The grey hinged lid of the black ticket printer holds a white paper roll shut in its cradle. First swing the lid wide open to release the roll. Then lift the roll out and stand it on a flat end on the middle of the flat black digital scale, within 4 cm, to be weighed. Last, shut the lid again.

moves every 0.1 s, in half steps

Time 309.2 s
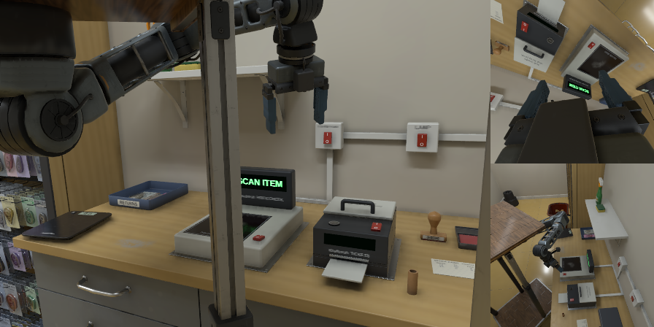C512 R524522441503594535404513474094e461471485

R498498496500500500460
R508508503501498493460
R525522515501494484460
R535534523500490476500
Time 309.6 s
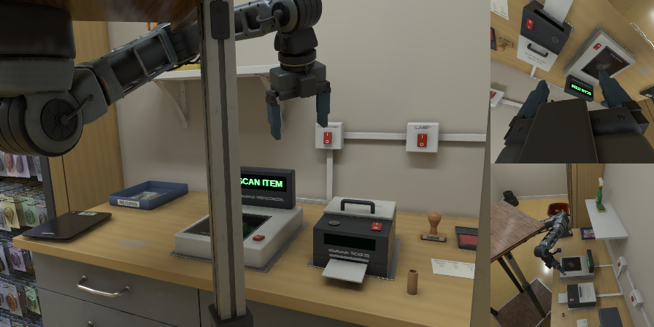C512 R527524443507593535406518472094e460473486

R539542526500488471500
R536544525500490467460
R533542524499490465460
R529542524497488466460e476534524
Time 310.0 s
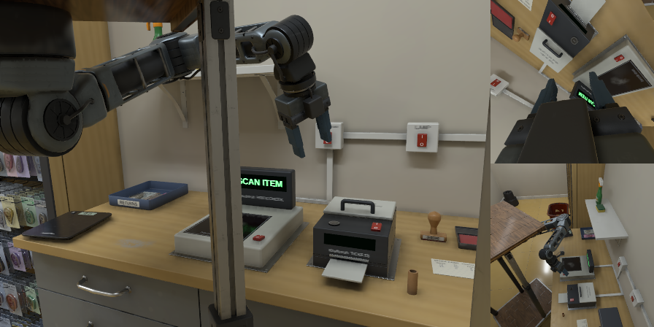C512 R535534449526590536415539464061e457481491

R526542523497488466467
R523542520495490467500
R517542518493490466500
R515542517493490466500
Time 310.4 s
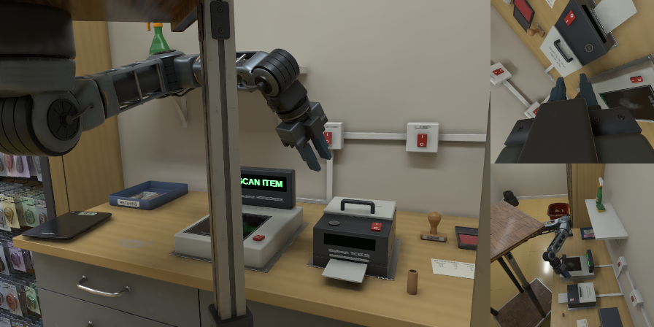C512 R541545455546581535433558454028e452490497

R515542517493492466500
R519540517491492467500
R523538516489492468500e471570518
R526534514489492468500e472572515
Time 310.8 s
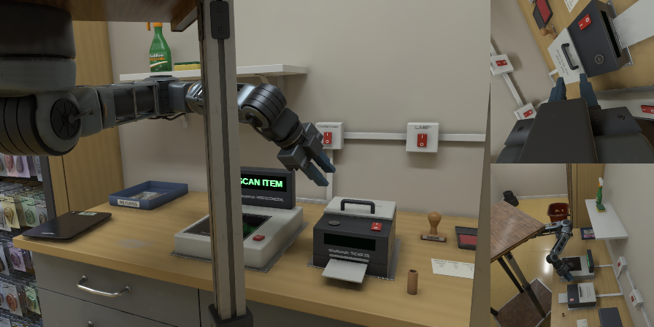C512 R545554459563571533452569446028e445505501

R530532512488494466500
R532526512488494470500
R531520510490496474500
R523510507493498481500
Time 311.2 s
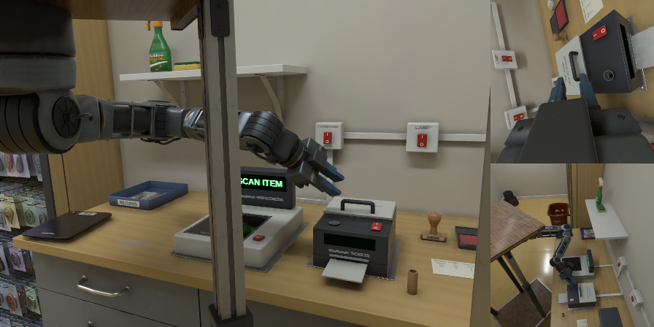C512 R552560462574560531467572439028e441521503

hold
hold
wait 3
R500496496
R499494494
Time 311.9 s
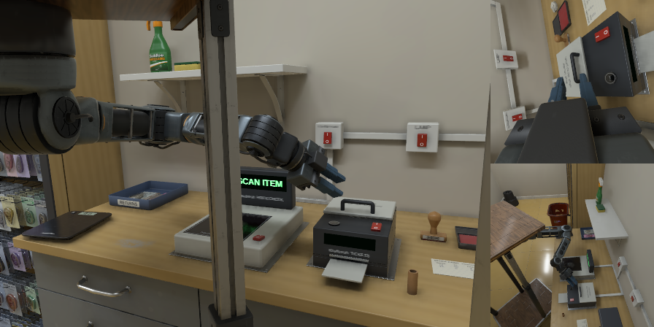C512 R553560462576558530470572438028e440524503

hold
hold
hold
R515510504e508502498
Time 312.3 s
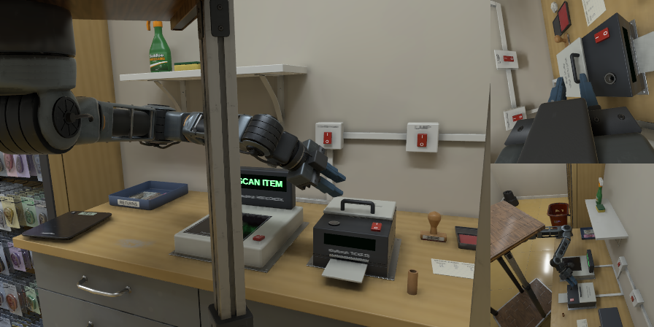C512 R553560462576558530470572438028e440524503

R530524508e519510493
R541534512500498500500e524520491
R545534512e527524487
R539528513e522518490
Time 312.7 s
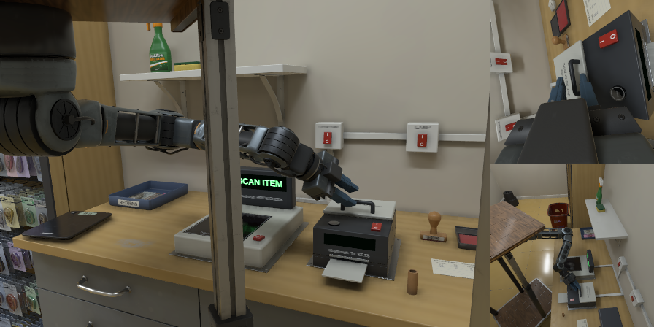C512 R562568465576558530470572437028e446527500

R527516511
R522508514
R520500515500500500481
R513486514495500503500
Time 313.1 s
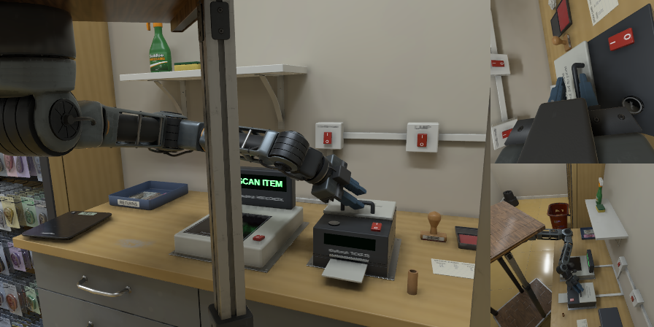C512 R567570468576558530470572437028e448528499

R508468512488500503500
R508454523481500507500
R513446532476500511500
R519446540475500512500
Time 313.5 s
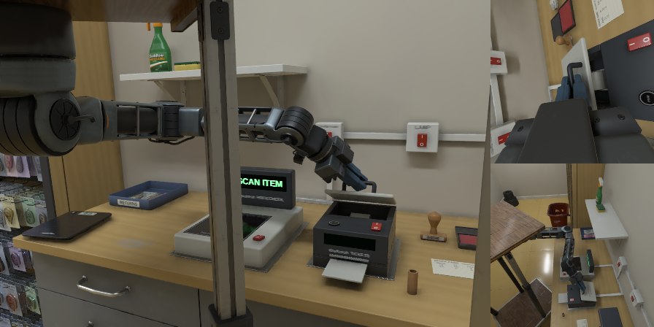C512 R569561474572567521466559427010e447521501

R521448545473500513500e501450502
R525456552473500513497e504456500
R526464556472498511506e512476497
R527474558472498511500
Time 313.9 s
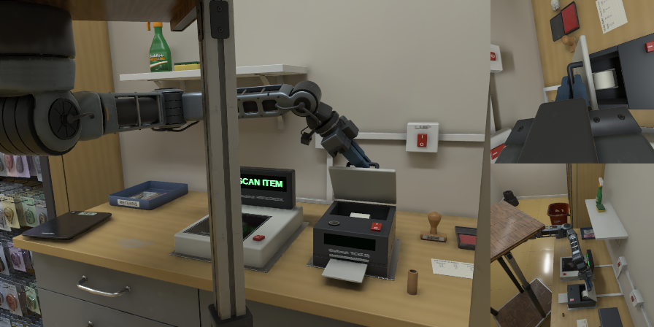C512 R575552485565575505460539417010e449513501

R529482562473498513500
R526492556476498511500
R521494550480496509500
R506472526487496506500
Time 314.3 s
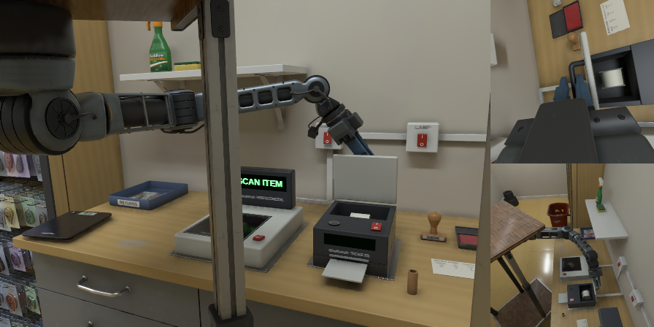C512 R580551497559580491458521412016e456515497

R489448501
R475442479e478464510
R468454460
R463480440
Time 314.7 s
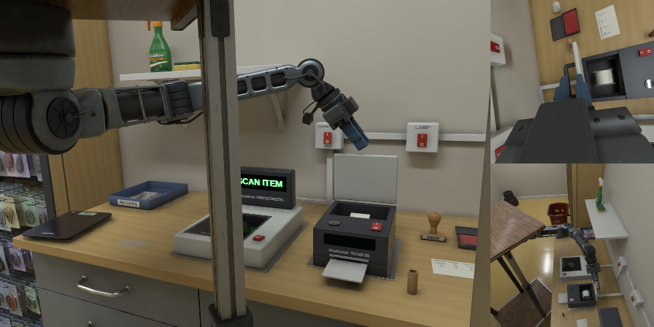C512 R575541491559580491459521411016e453509499

R462508434
R477532451e477512508
R495546476498500501540
R505540502493502503540
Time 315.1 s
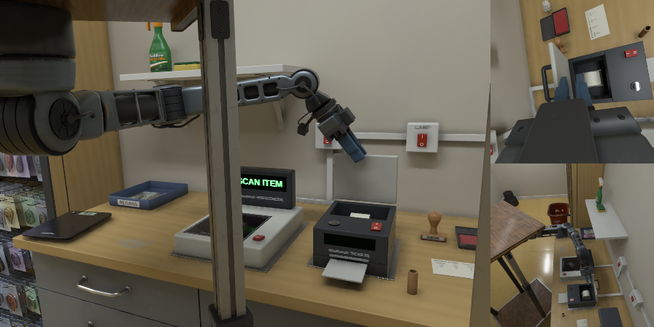C512 R571548483559580490459520411016e448511501

R511524519489502505540
R512514525489500505540
R509510520489500505540
R505508511493500503540
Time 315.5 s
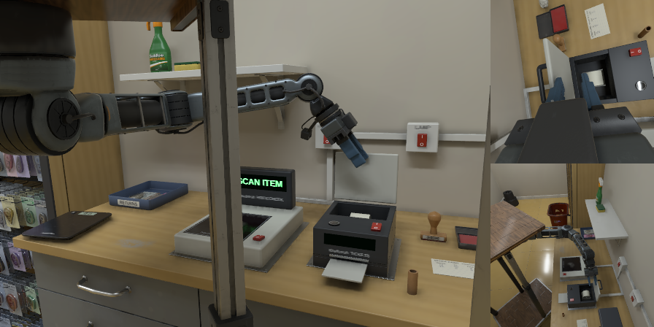C512 R574551488556581483458511410038e452515499

R501506502499498503534
hold
R498494496500500500500
hold
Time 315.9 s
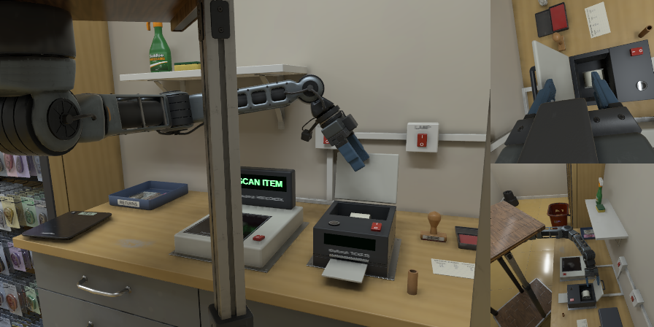C512 R574552488555582484458510410068e452516499

hold
R491514485496500502500
R481534469493500503500
R476550458491500504500e485526505
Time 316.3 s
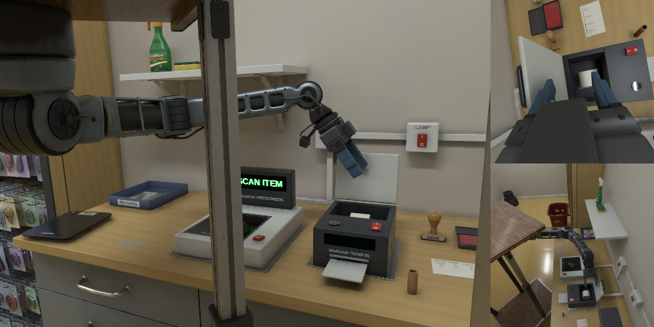C512 R571558484554582480458506410068e451518499

R475556456489500505500
R481558465491500504500
R490558474495500503500
R499558483
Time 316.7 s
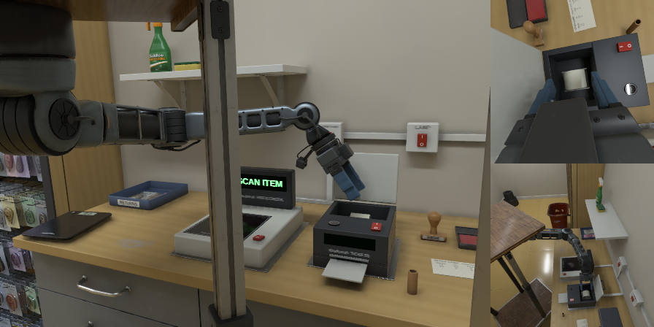C512 R568569479552582476458500409068e449526499

R504558489e506532493
R507556492e507528492
R506552495e509528491
R505544496e503528492
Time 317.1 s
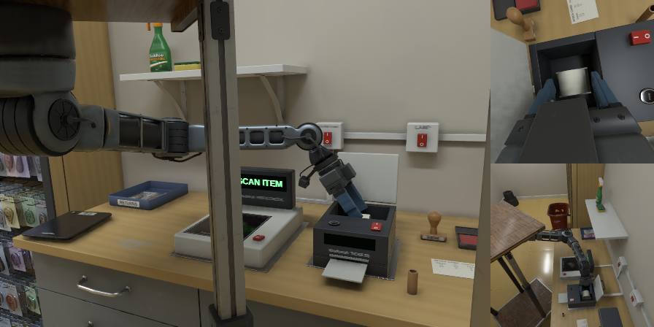C512 R570583477552582476458500409068e450533498

R505532496e506520493
R503522496e505510496
R500516496
R500508496
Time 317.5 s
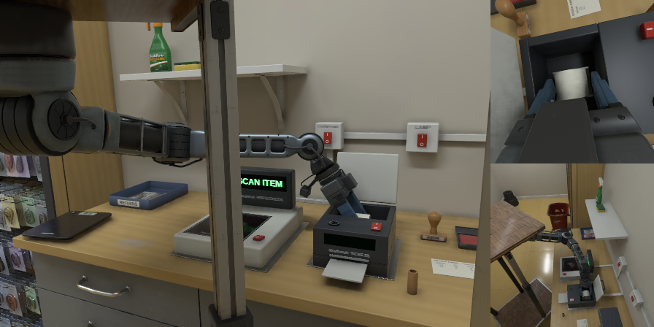C512 R570589477552582476458500409068e451536497

hold
hold
R499496498500500500480
hold
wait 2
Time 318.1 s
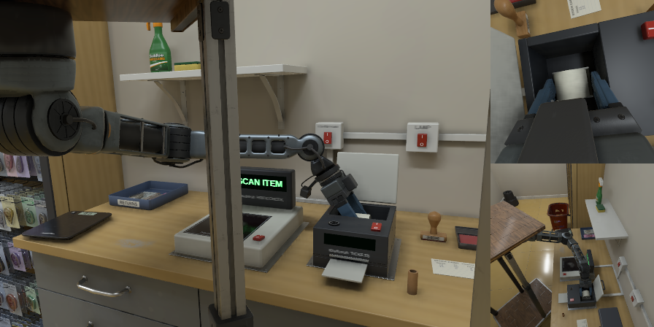C512 R571589477552582476458500409065e451536496

hold
hold
hold
hold
R498480496
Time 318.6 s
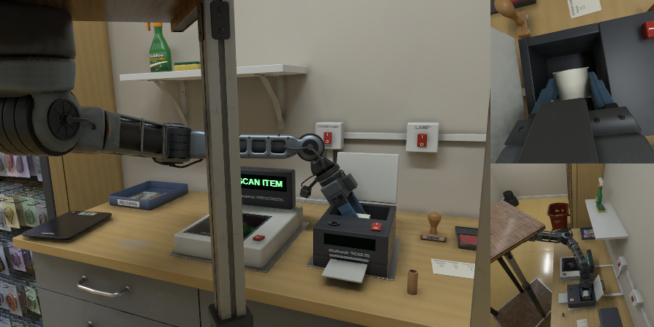C512 R571589477552582476458500409059e451536496

R498460496
R499434498
R500414500e502452510
R498400501501500506500e506434508
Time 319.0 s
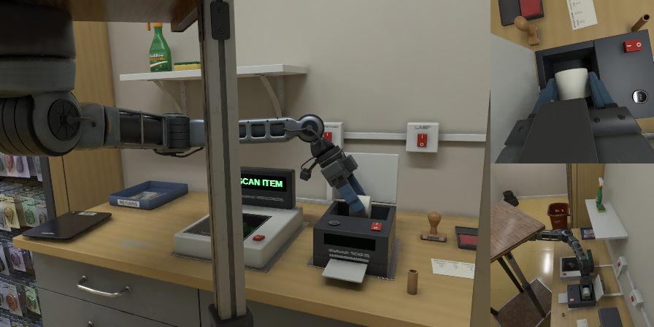C512 R570574477551582476458500409059e451530498

R491394500501498513500e515428504
R470404503501496517500e501428506
R444422508503494521500
R416450515503494521500
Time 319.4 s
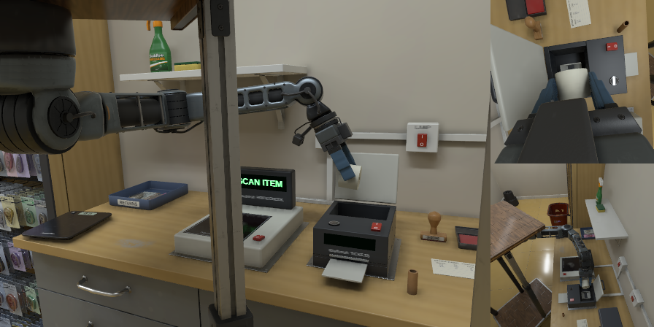C512 R562556479541589480461497408059e451514500

R398478517504494522500
R389494519502494523500e432468521
R388500520502494523500e427470519
R386502520502494523500e430476515
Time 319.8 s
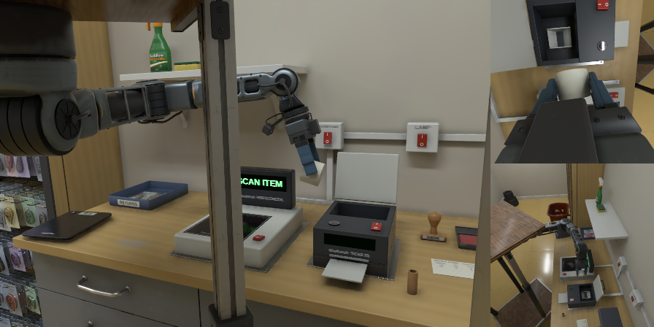C512 R539555483527595483467493406059e437508504

R388502520502494523500e433478512
R388502520504494522500e429476509
R385500519504494522500e430480506
R385500519502494523500e427480504
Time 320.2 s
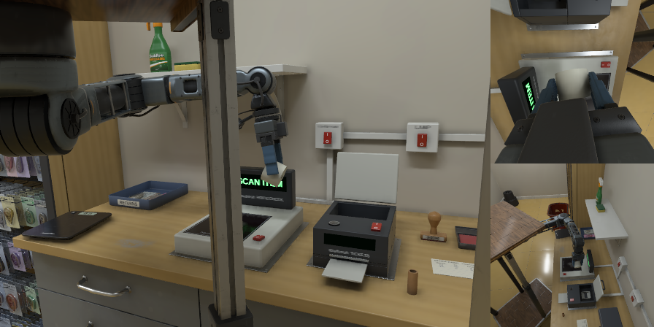C512 R515556488512598487472491404059e421503507

R388502520502494523500e429478500
R387502522502494523500e430480497
R387502522503494525500e431478495
R386502520502494523500e434478491
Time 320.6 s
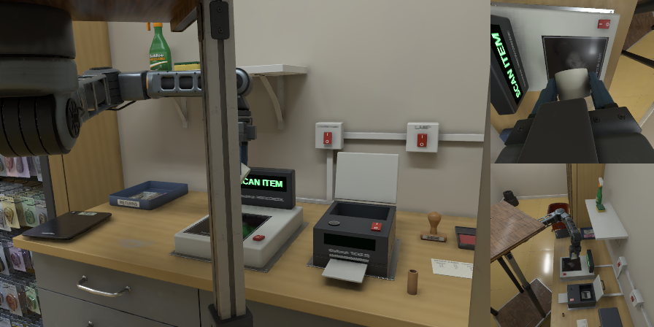C512 R491557493496599489479489403059e406498506

R389504521504494522500e433482489
R389504523504492522500e434482487
R389504523502492523500e435482484
R388504524502494523500e436480481
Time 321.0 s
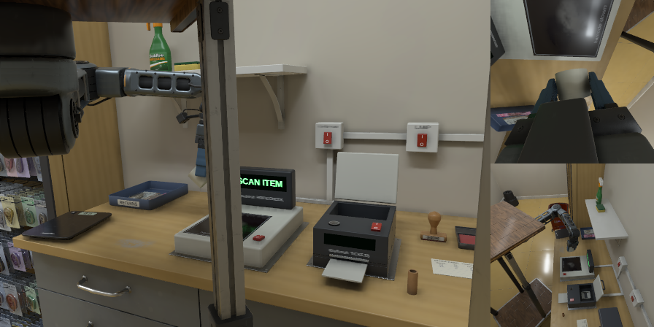C512 R467558499480598491486488402059e391494504

R388504526502494523500
R390506525504494522500
R391506527504494522500
R391506527502494523500e447484476
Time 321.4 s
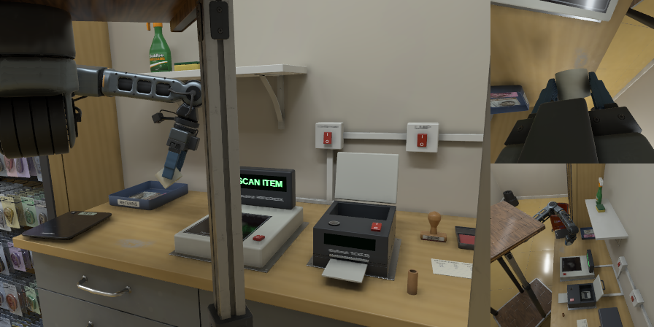C512 R443560505465593492492489401059e378491499

R391508527502494523500e453482476
R392508529504494522500e455484475
R395508530504494522500e458488476
R395508530504494522500e460492477
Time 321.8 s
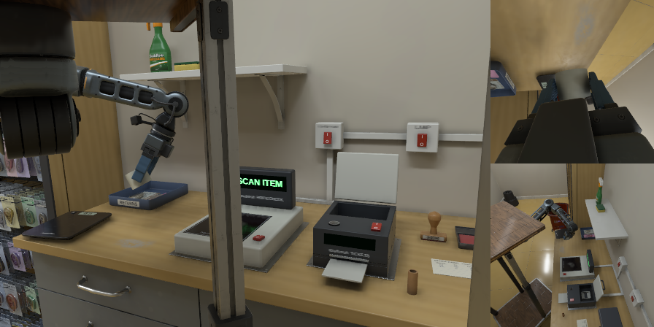C512 R420563512450586492499490401059e368488494

R395508530504494522500e463494478
R393508530504494522500e467492478
R395510531504494522500e471494481
R395510531504494522500e474500483
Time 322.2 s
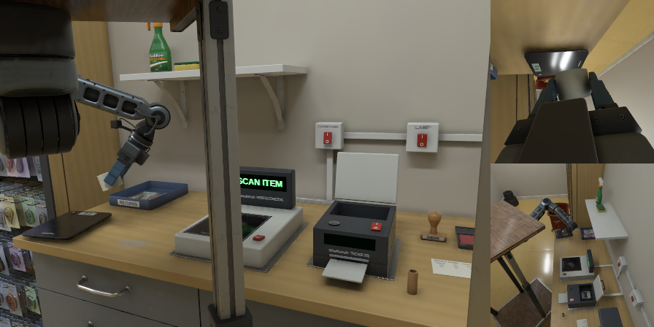C512 R397565519437577491505493400059e360486489

R397510531504496522500e477500484
R399516530504496522500e481506489
R401526529504494522500e487516495
R411544526504494522500e493530503
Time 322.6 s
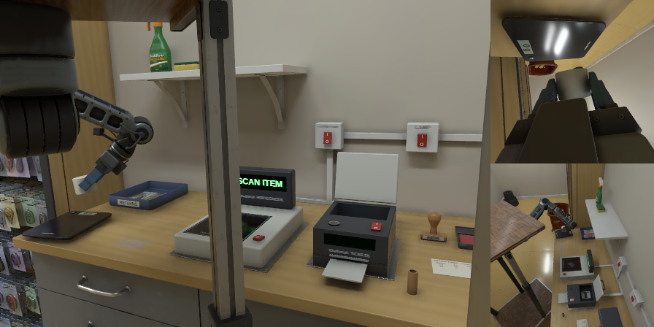C512 R375570526426566490511496401059e355488486

R423556521504496522500e498542510
R449550513504498518500e504542514
R472538506503498512500e505532511
R490522502
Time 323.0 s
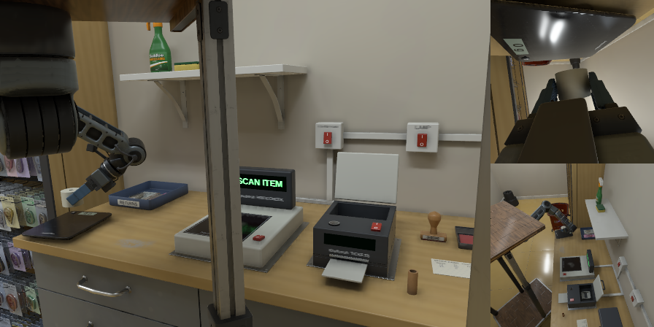C512 R365581529419557489513500401059e355495488

hold
hold
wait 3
R503496501
hold
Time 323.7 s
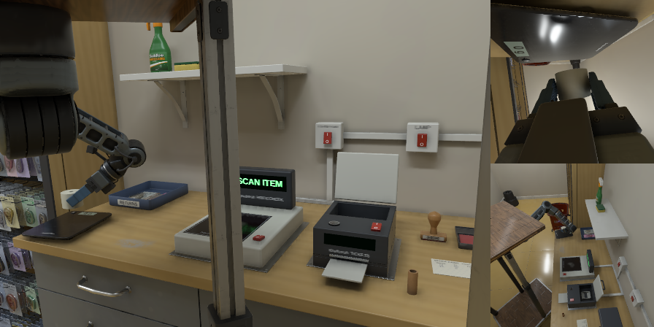C512 R365581529419558489513500401059e356496489

hold
hold
R493514499
R484534499
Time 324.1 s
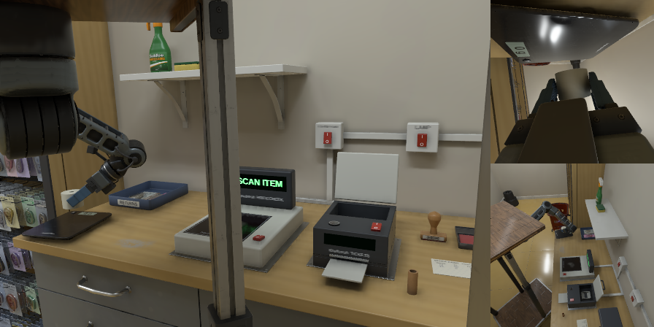C512 R365581529419558489513500401059e355497489

R479542499
R482538500
R487528501
R496520500
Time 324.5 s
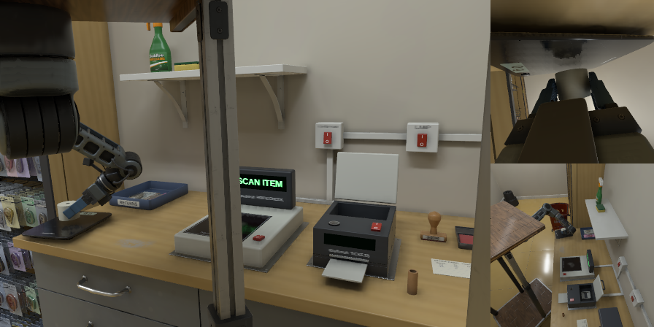C512 R361591530419558489513500401059e354504489

R499514498e507506506
R501512497500500500519e507506506
R502506499
hold
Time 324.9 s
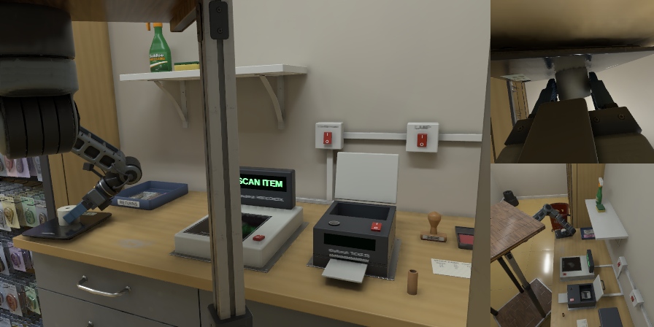C512 R360595530419558489513500401059e355505490

R501496497
R501496497
hold
hold
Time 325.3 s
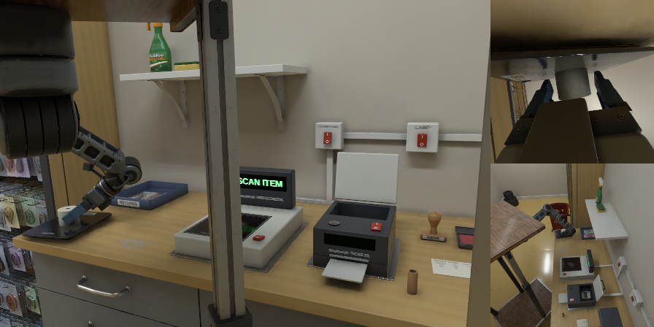C512 R360595530419558489513500401078e355505490

hold
hold
hold
R521476501
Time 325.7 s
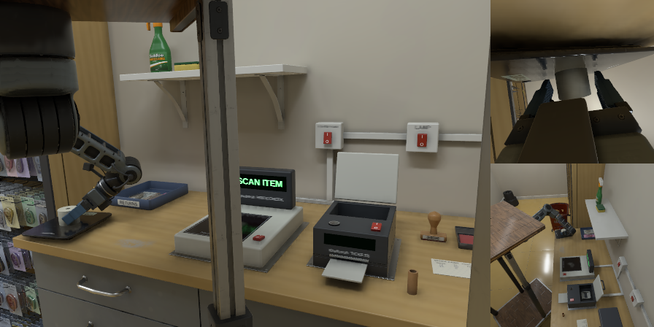C512 R360595530419558489513500401078e355505490

R539456504
R555442505
R562436504e534462517
R570438498504502500500e550442521
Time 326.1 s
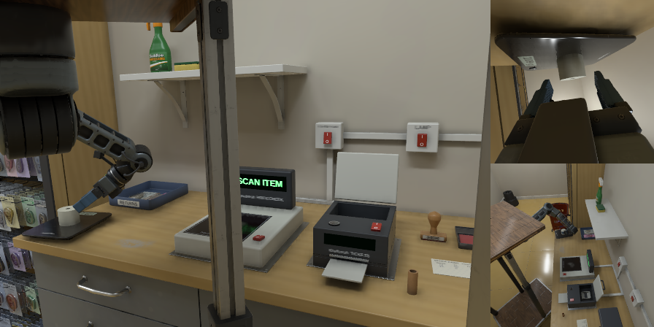C512 R371584531419558489513500401078e360499492

R574444492510504498500e544442514
R578454488518508491500e524456504
R581460484526512485500e509464496
R584460481531516486500e509466496
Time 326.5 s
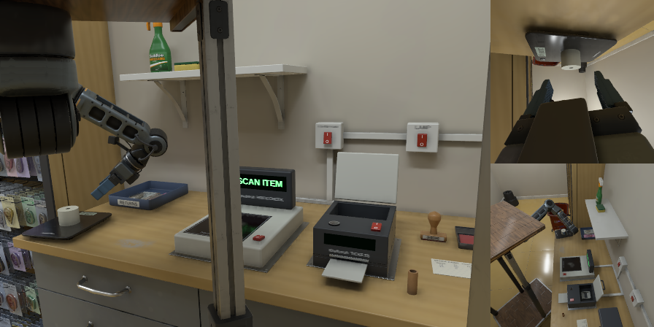C512 R388574529422563502507513401078e366488493

R585462480531516486500e513470499
R586460482531518486500e518470500
R587460479531520486500e526474503
R590458480529520486500e532476507
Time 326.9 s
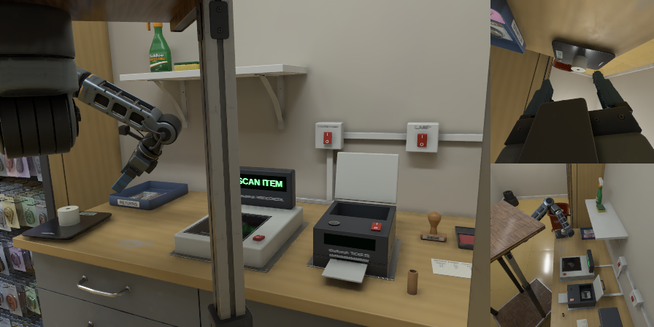C512 R406566524432567528496535407078e370482493

R592456479527522487500e540478510
R596454479528524489500e548478513
R600454477526524490500e556480516
R603456478524526489500e562482515
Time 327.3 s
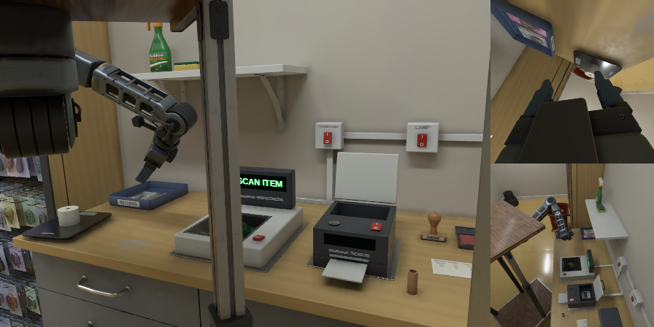C512 R427557520445565553485554417078e381477496

R603456478522526490500e566482513
R605458479518526491500e570486513
R607462478515526491500e574488512
R610464479513526490500e572486508
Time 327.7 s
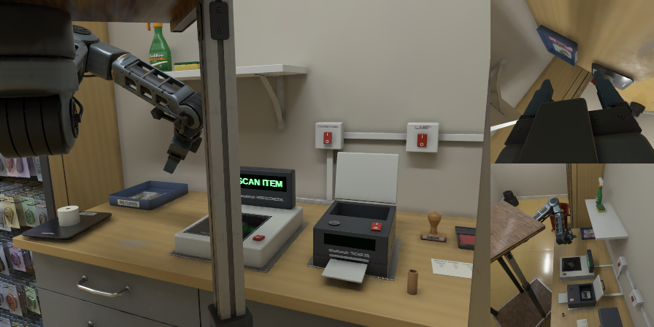C512 R450548515462559571475567430078e396474498

R610466479509528491460
R611468481506528493460
R612470480503526492460
R612474480500526491460e562496500
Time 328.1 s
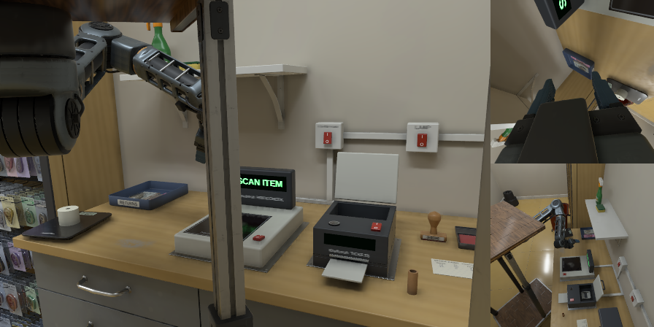C512 R474542511480558579466572439065e411472499

R612476480498526490463e556496498
R613480482493526490500e550502499
R615484481490524489500e547508500
R615484481487524486500e542514500
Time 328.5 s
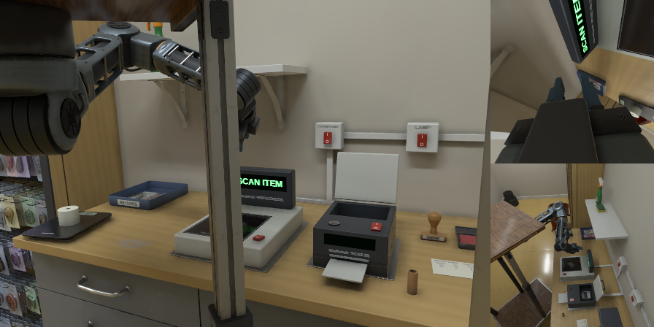C512 R496538508497561579460572443034e423472499

R615486481484524485500e537518503
R614490484480524485500e534542511
R616492483478524486500e534564517
R616492483476522482500
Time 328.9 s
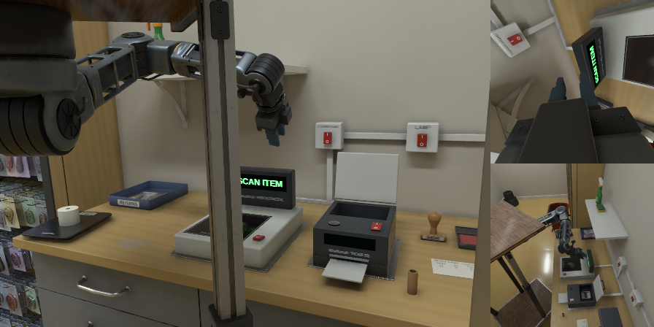C512 R524536503519572567457567440028e432481500

R615492481475520481500
R612492480473520480500
R611492481470518479500e539540499
R604490482470516479500
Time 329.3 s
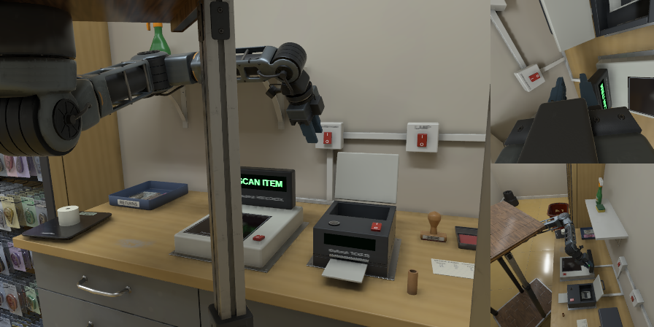C512 R548535500537580548457560433028e442490500

R602490483472514478500
R601494490471514476500
R597498499469512477500
R589504516469510477500e533554491
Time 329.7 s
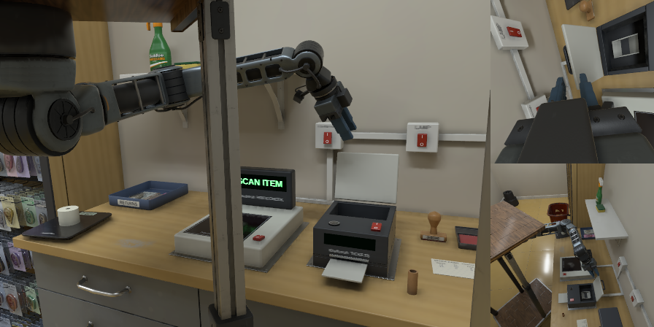C512 R568534497552581528458552426028e452501499

R581508531471508476500e531554490
R559510536476506478500e523548493
R536510530483504483500
R515504517
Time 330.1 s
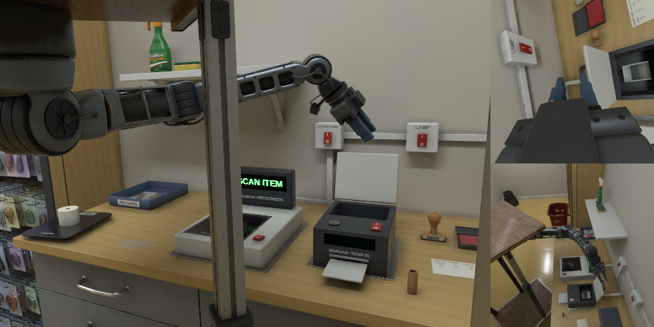C512 R584536504565575508461542418028e458510496

R503500505498500496500
hold
R497496499
hold
hold
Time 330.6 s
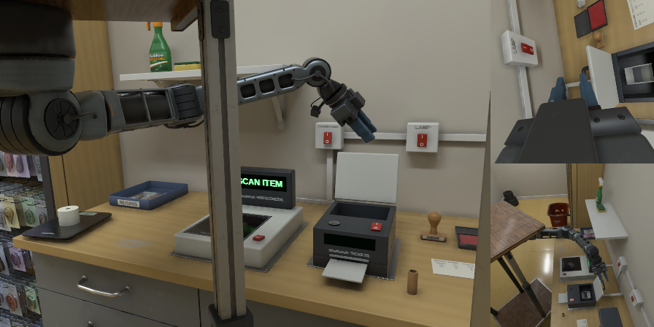C512 R584537505566574507462542418028e458511497

R496496495
hold
hold
R498494496
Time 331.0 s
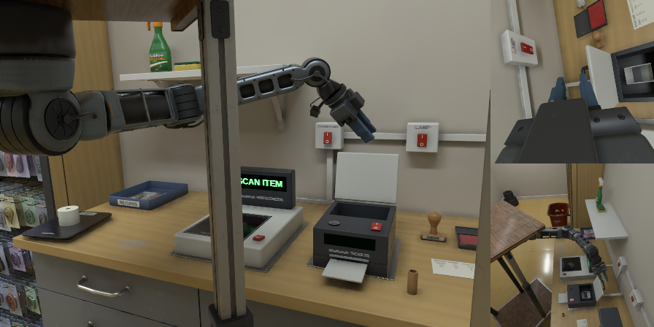C512 R584537505566574507462542418028e457511497

hold
hold
R502516504
R508534512500502500500
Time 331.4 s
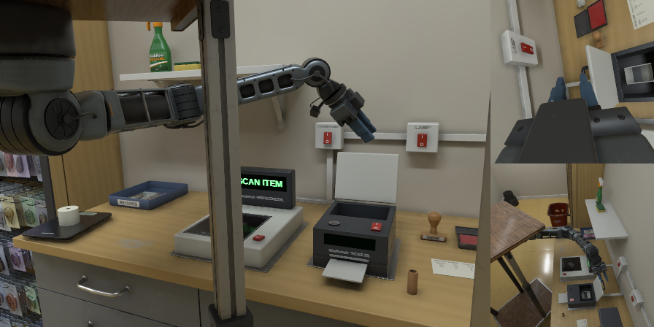C512 R584538505566574507462542418028e457512497

R509540514
R504536509
R495522489496500502500
R485510467491500504500
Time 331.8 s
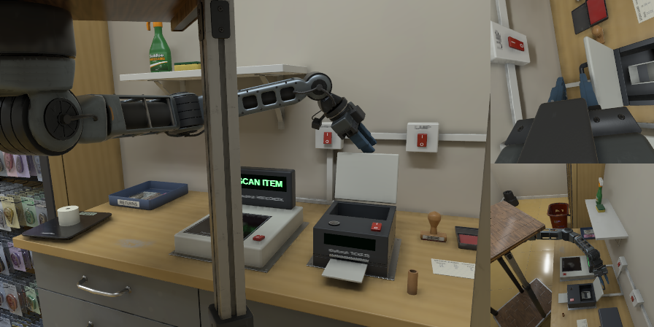C512 R585546507566575506461541418028e458517496

R477498451484500508500e489498505
R474500444478500510500e495496504
R474498444478500510500
R474502446482500509500
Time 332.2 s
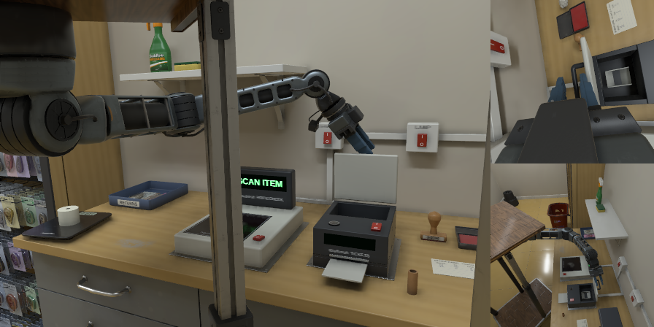C512 R580547496561579495459527413028e456517497

R476510449486500507500
R477518451489500505500
R475522448500500500500
R473524447514500496488
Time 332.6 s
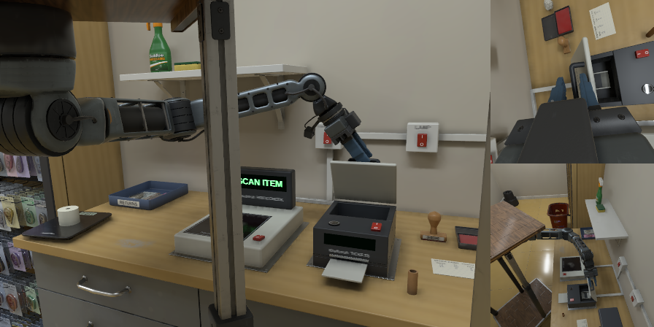C512 R575551486559580490458520411028e453521498

R474522448524500491500e470504512
R476524449529500486500e474502510
R476528454531500486500
R478534457533500486500
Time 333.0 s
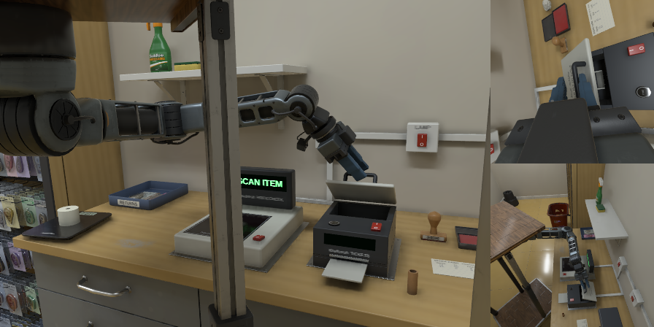C512 R570557476566575506461541417021e447522501

R480538463533500486500
R484540466531500486500
R488534475525500488500
R493526481520500491500
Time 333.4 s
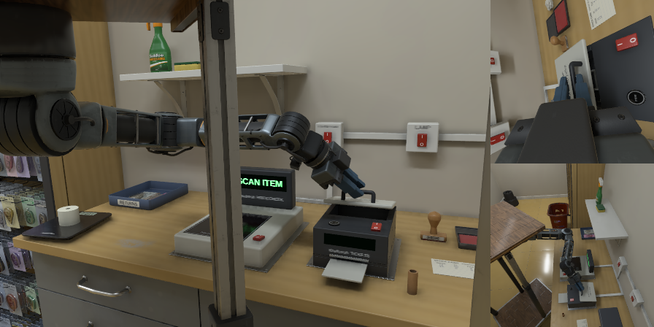C512 R566566469573565523467562429016e446530500

R494520487514500493500
R495518489511500495500
R497516493512500497500
R497514493512500497500
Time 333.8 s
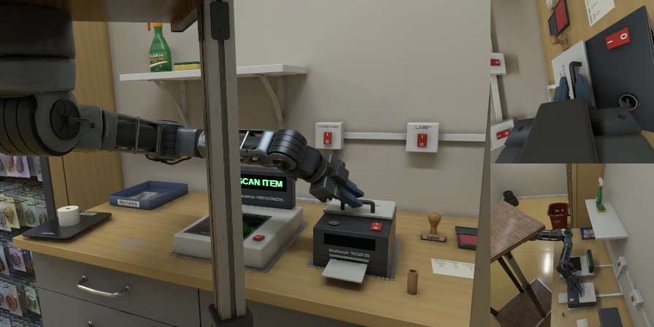C512 R565571468575559529470570435016e446535499

R497506495
hold
hold
hold
R482484491e492486506
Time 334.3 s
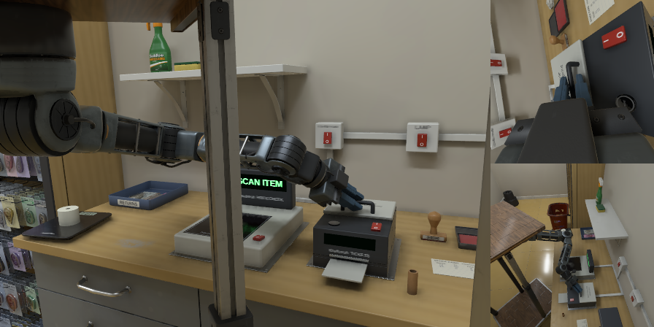C512 R565572467576558530470572437016e446536498

R464468484502500499540
R455448479502500499540
R455432479500500500540
R455420479500500500540e481448516
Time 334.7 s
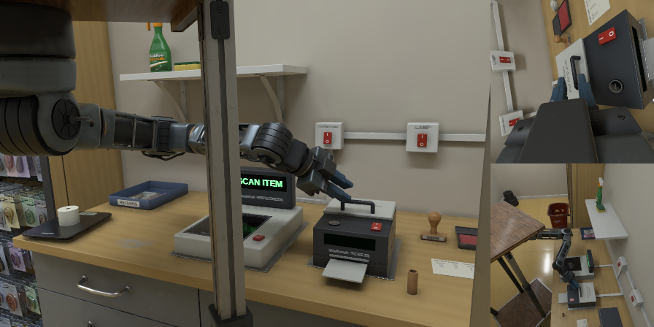C512 R557562464576557531471572437028e442531501

R456418481500500500540
R466434485500500500540
R480458490500500500540
R493478494500500500539
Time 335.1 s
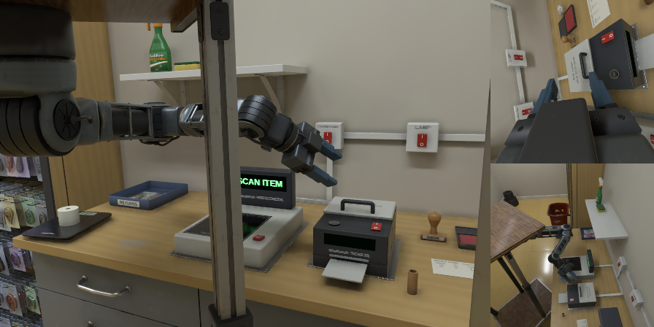C512 R549549461576557530471572437064e439522503

hold
hold
hold
R498498496
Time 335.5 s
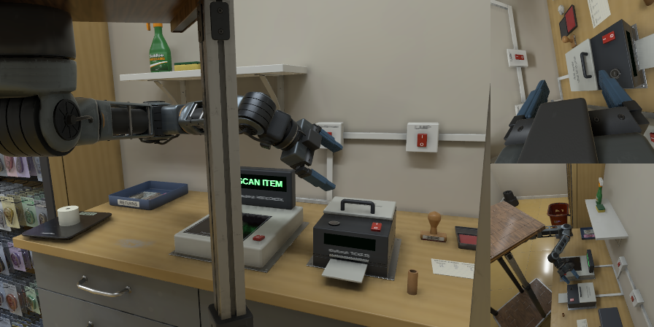C512 R549548461576557530471572437094e439522503

hold
hold
R499496498
hold
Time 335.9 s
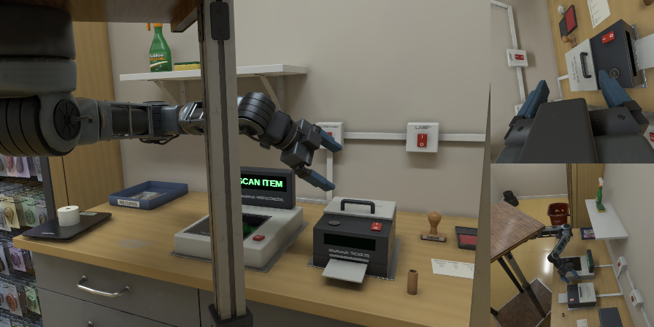C512 R549548461576557530471572437094e439522503

hold
hold
hold
hold
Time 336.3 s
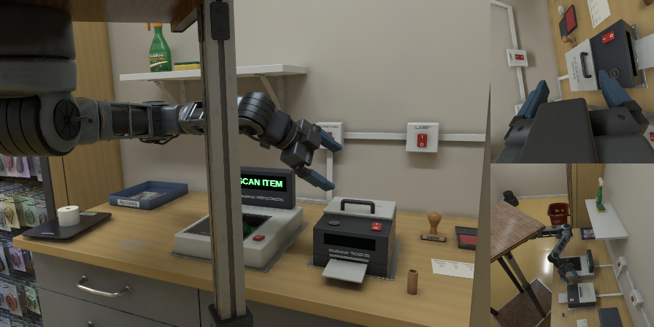C512 R549548461576557530471572437094e439522503

done
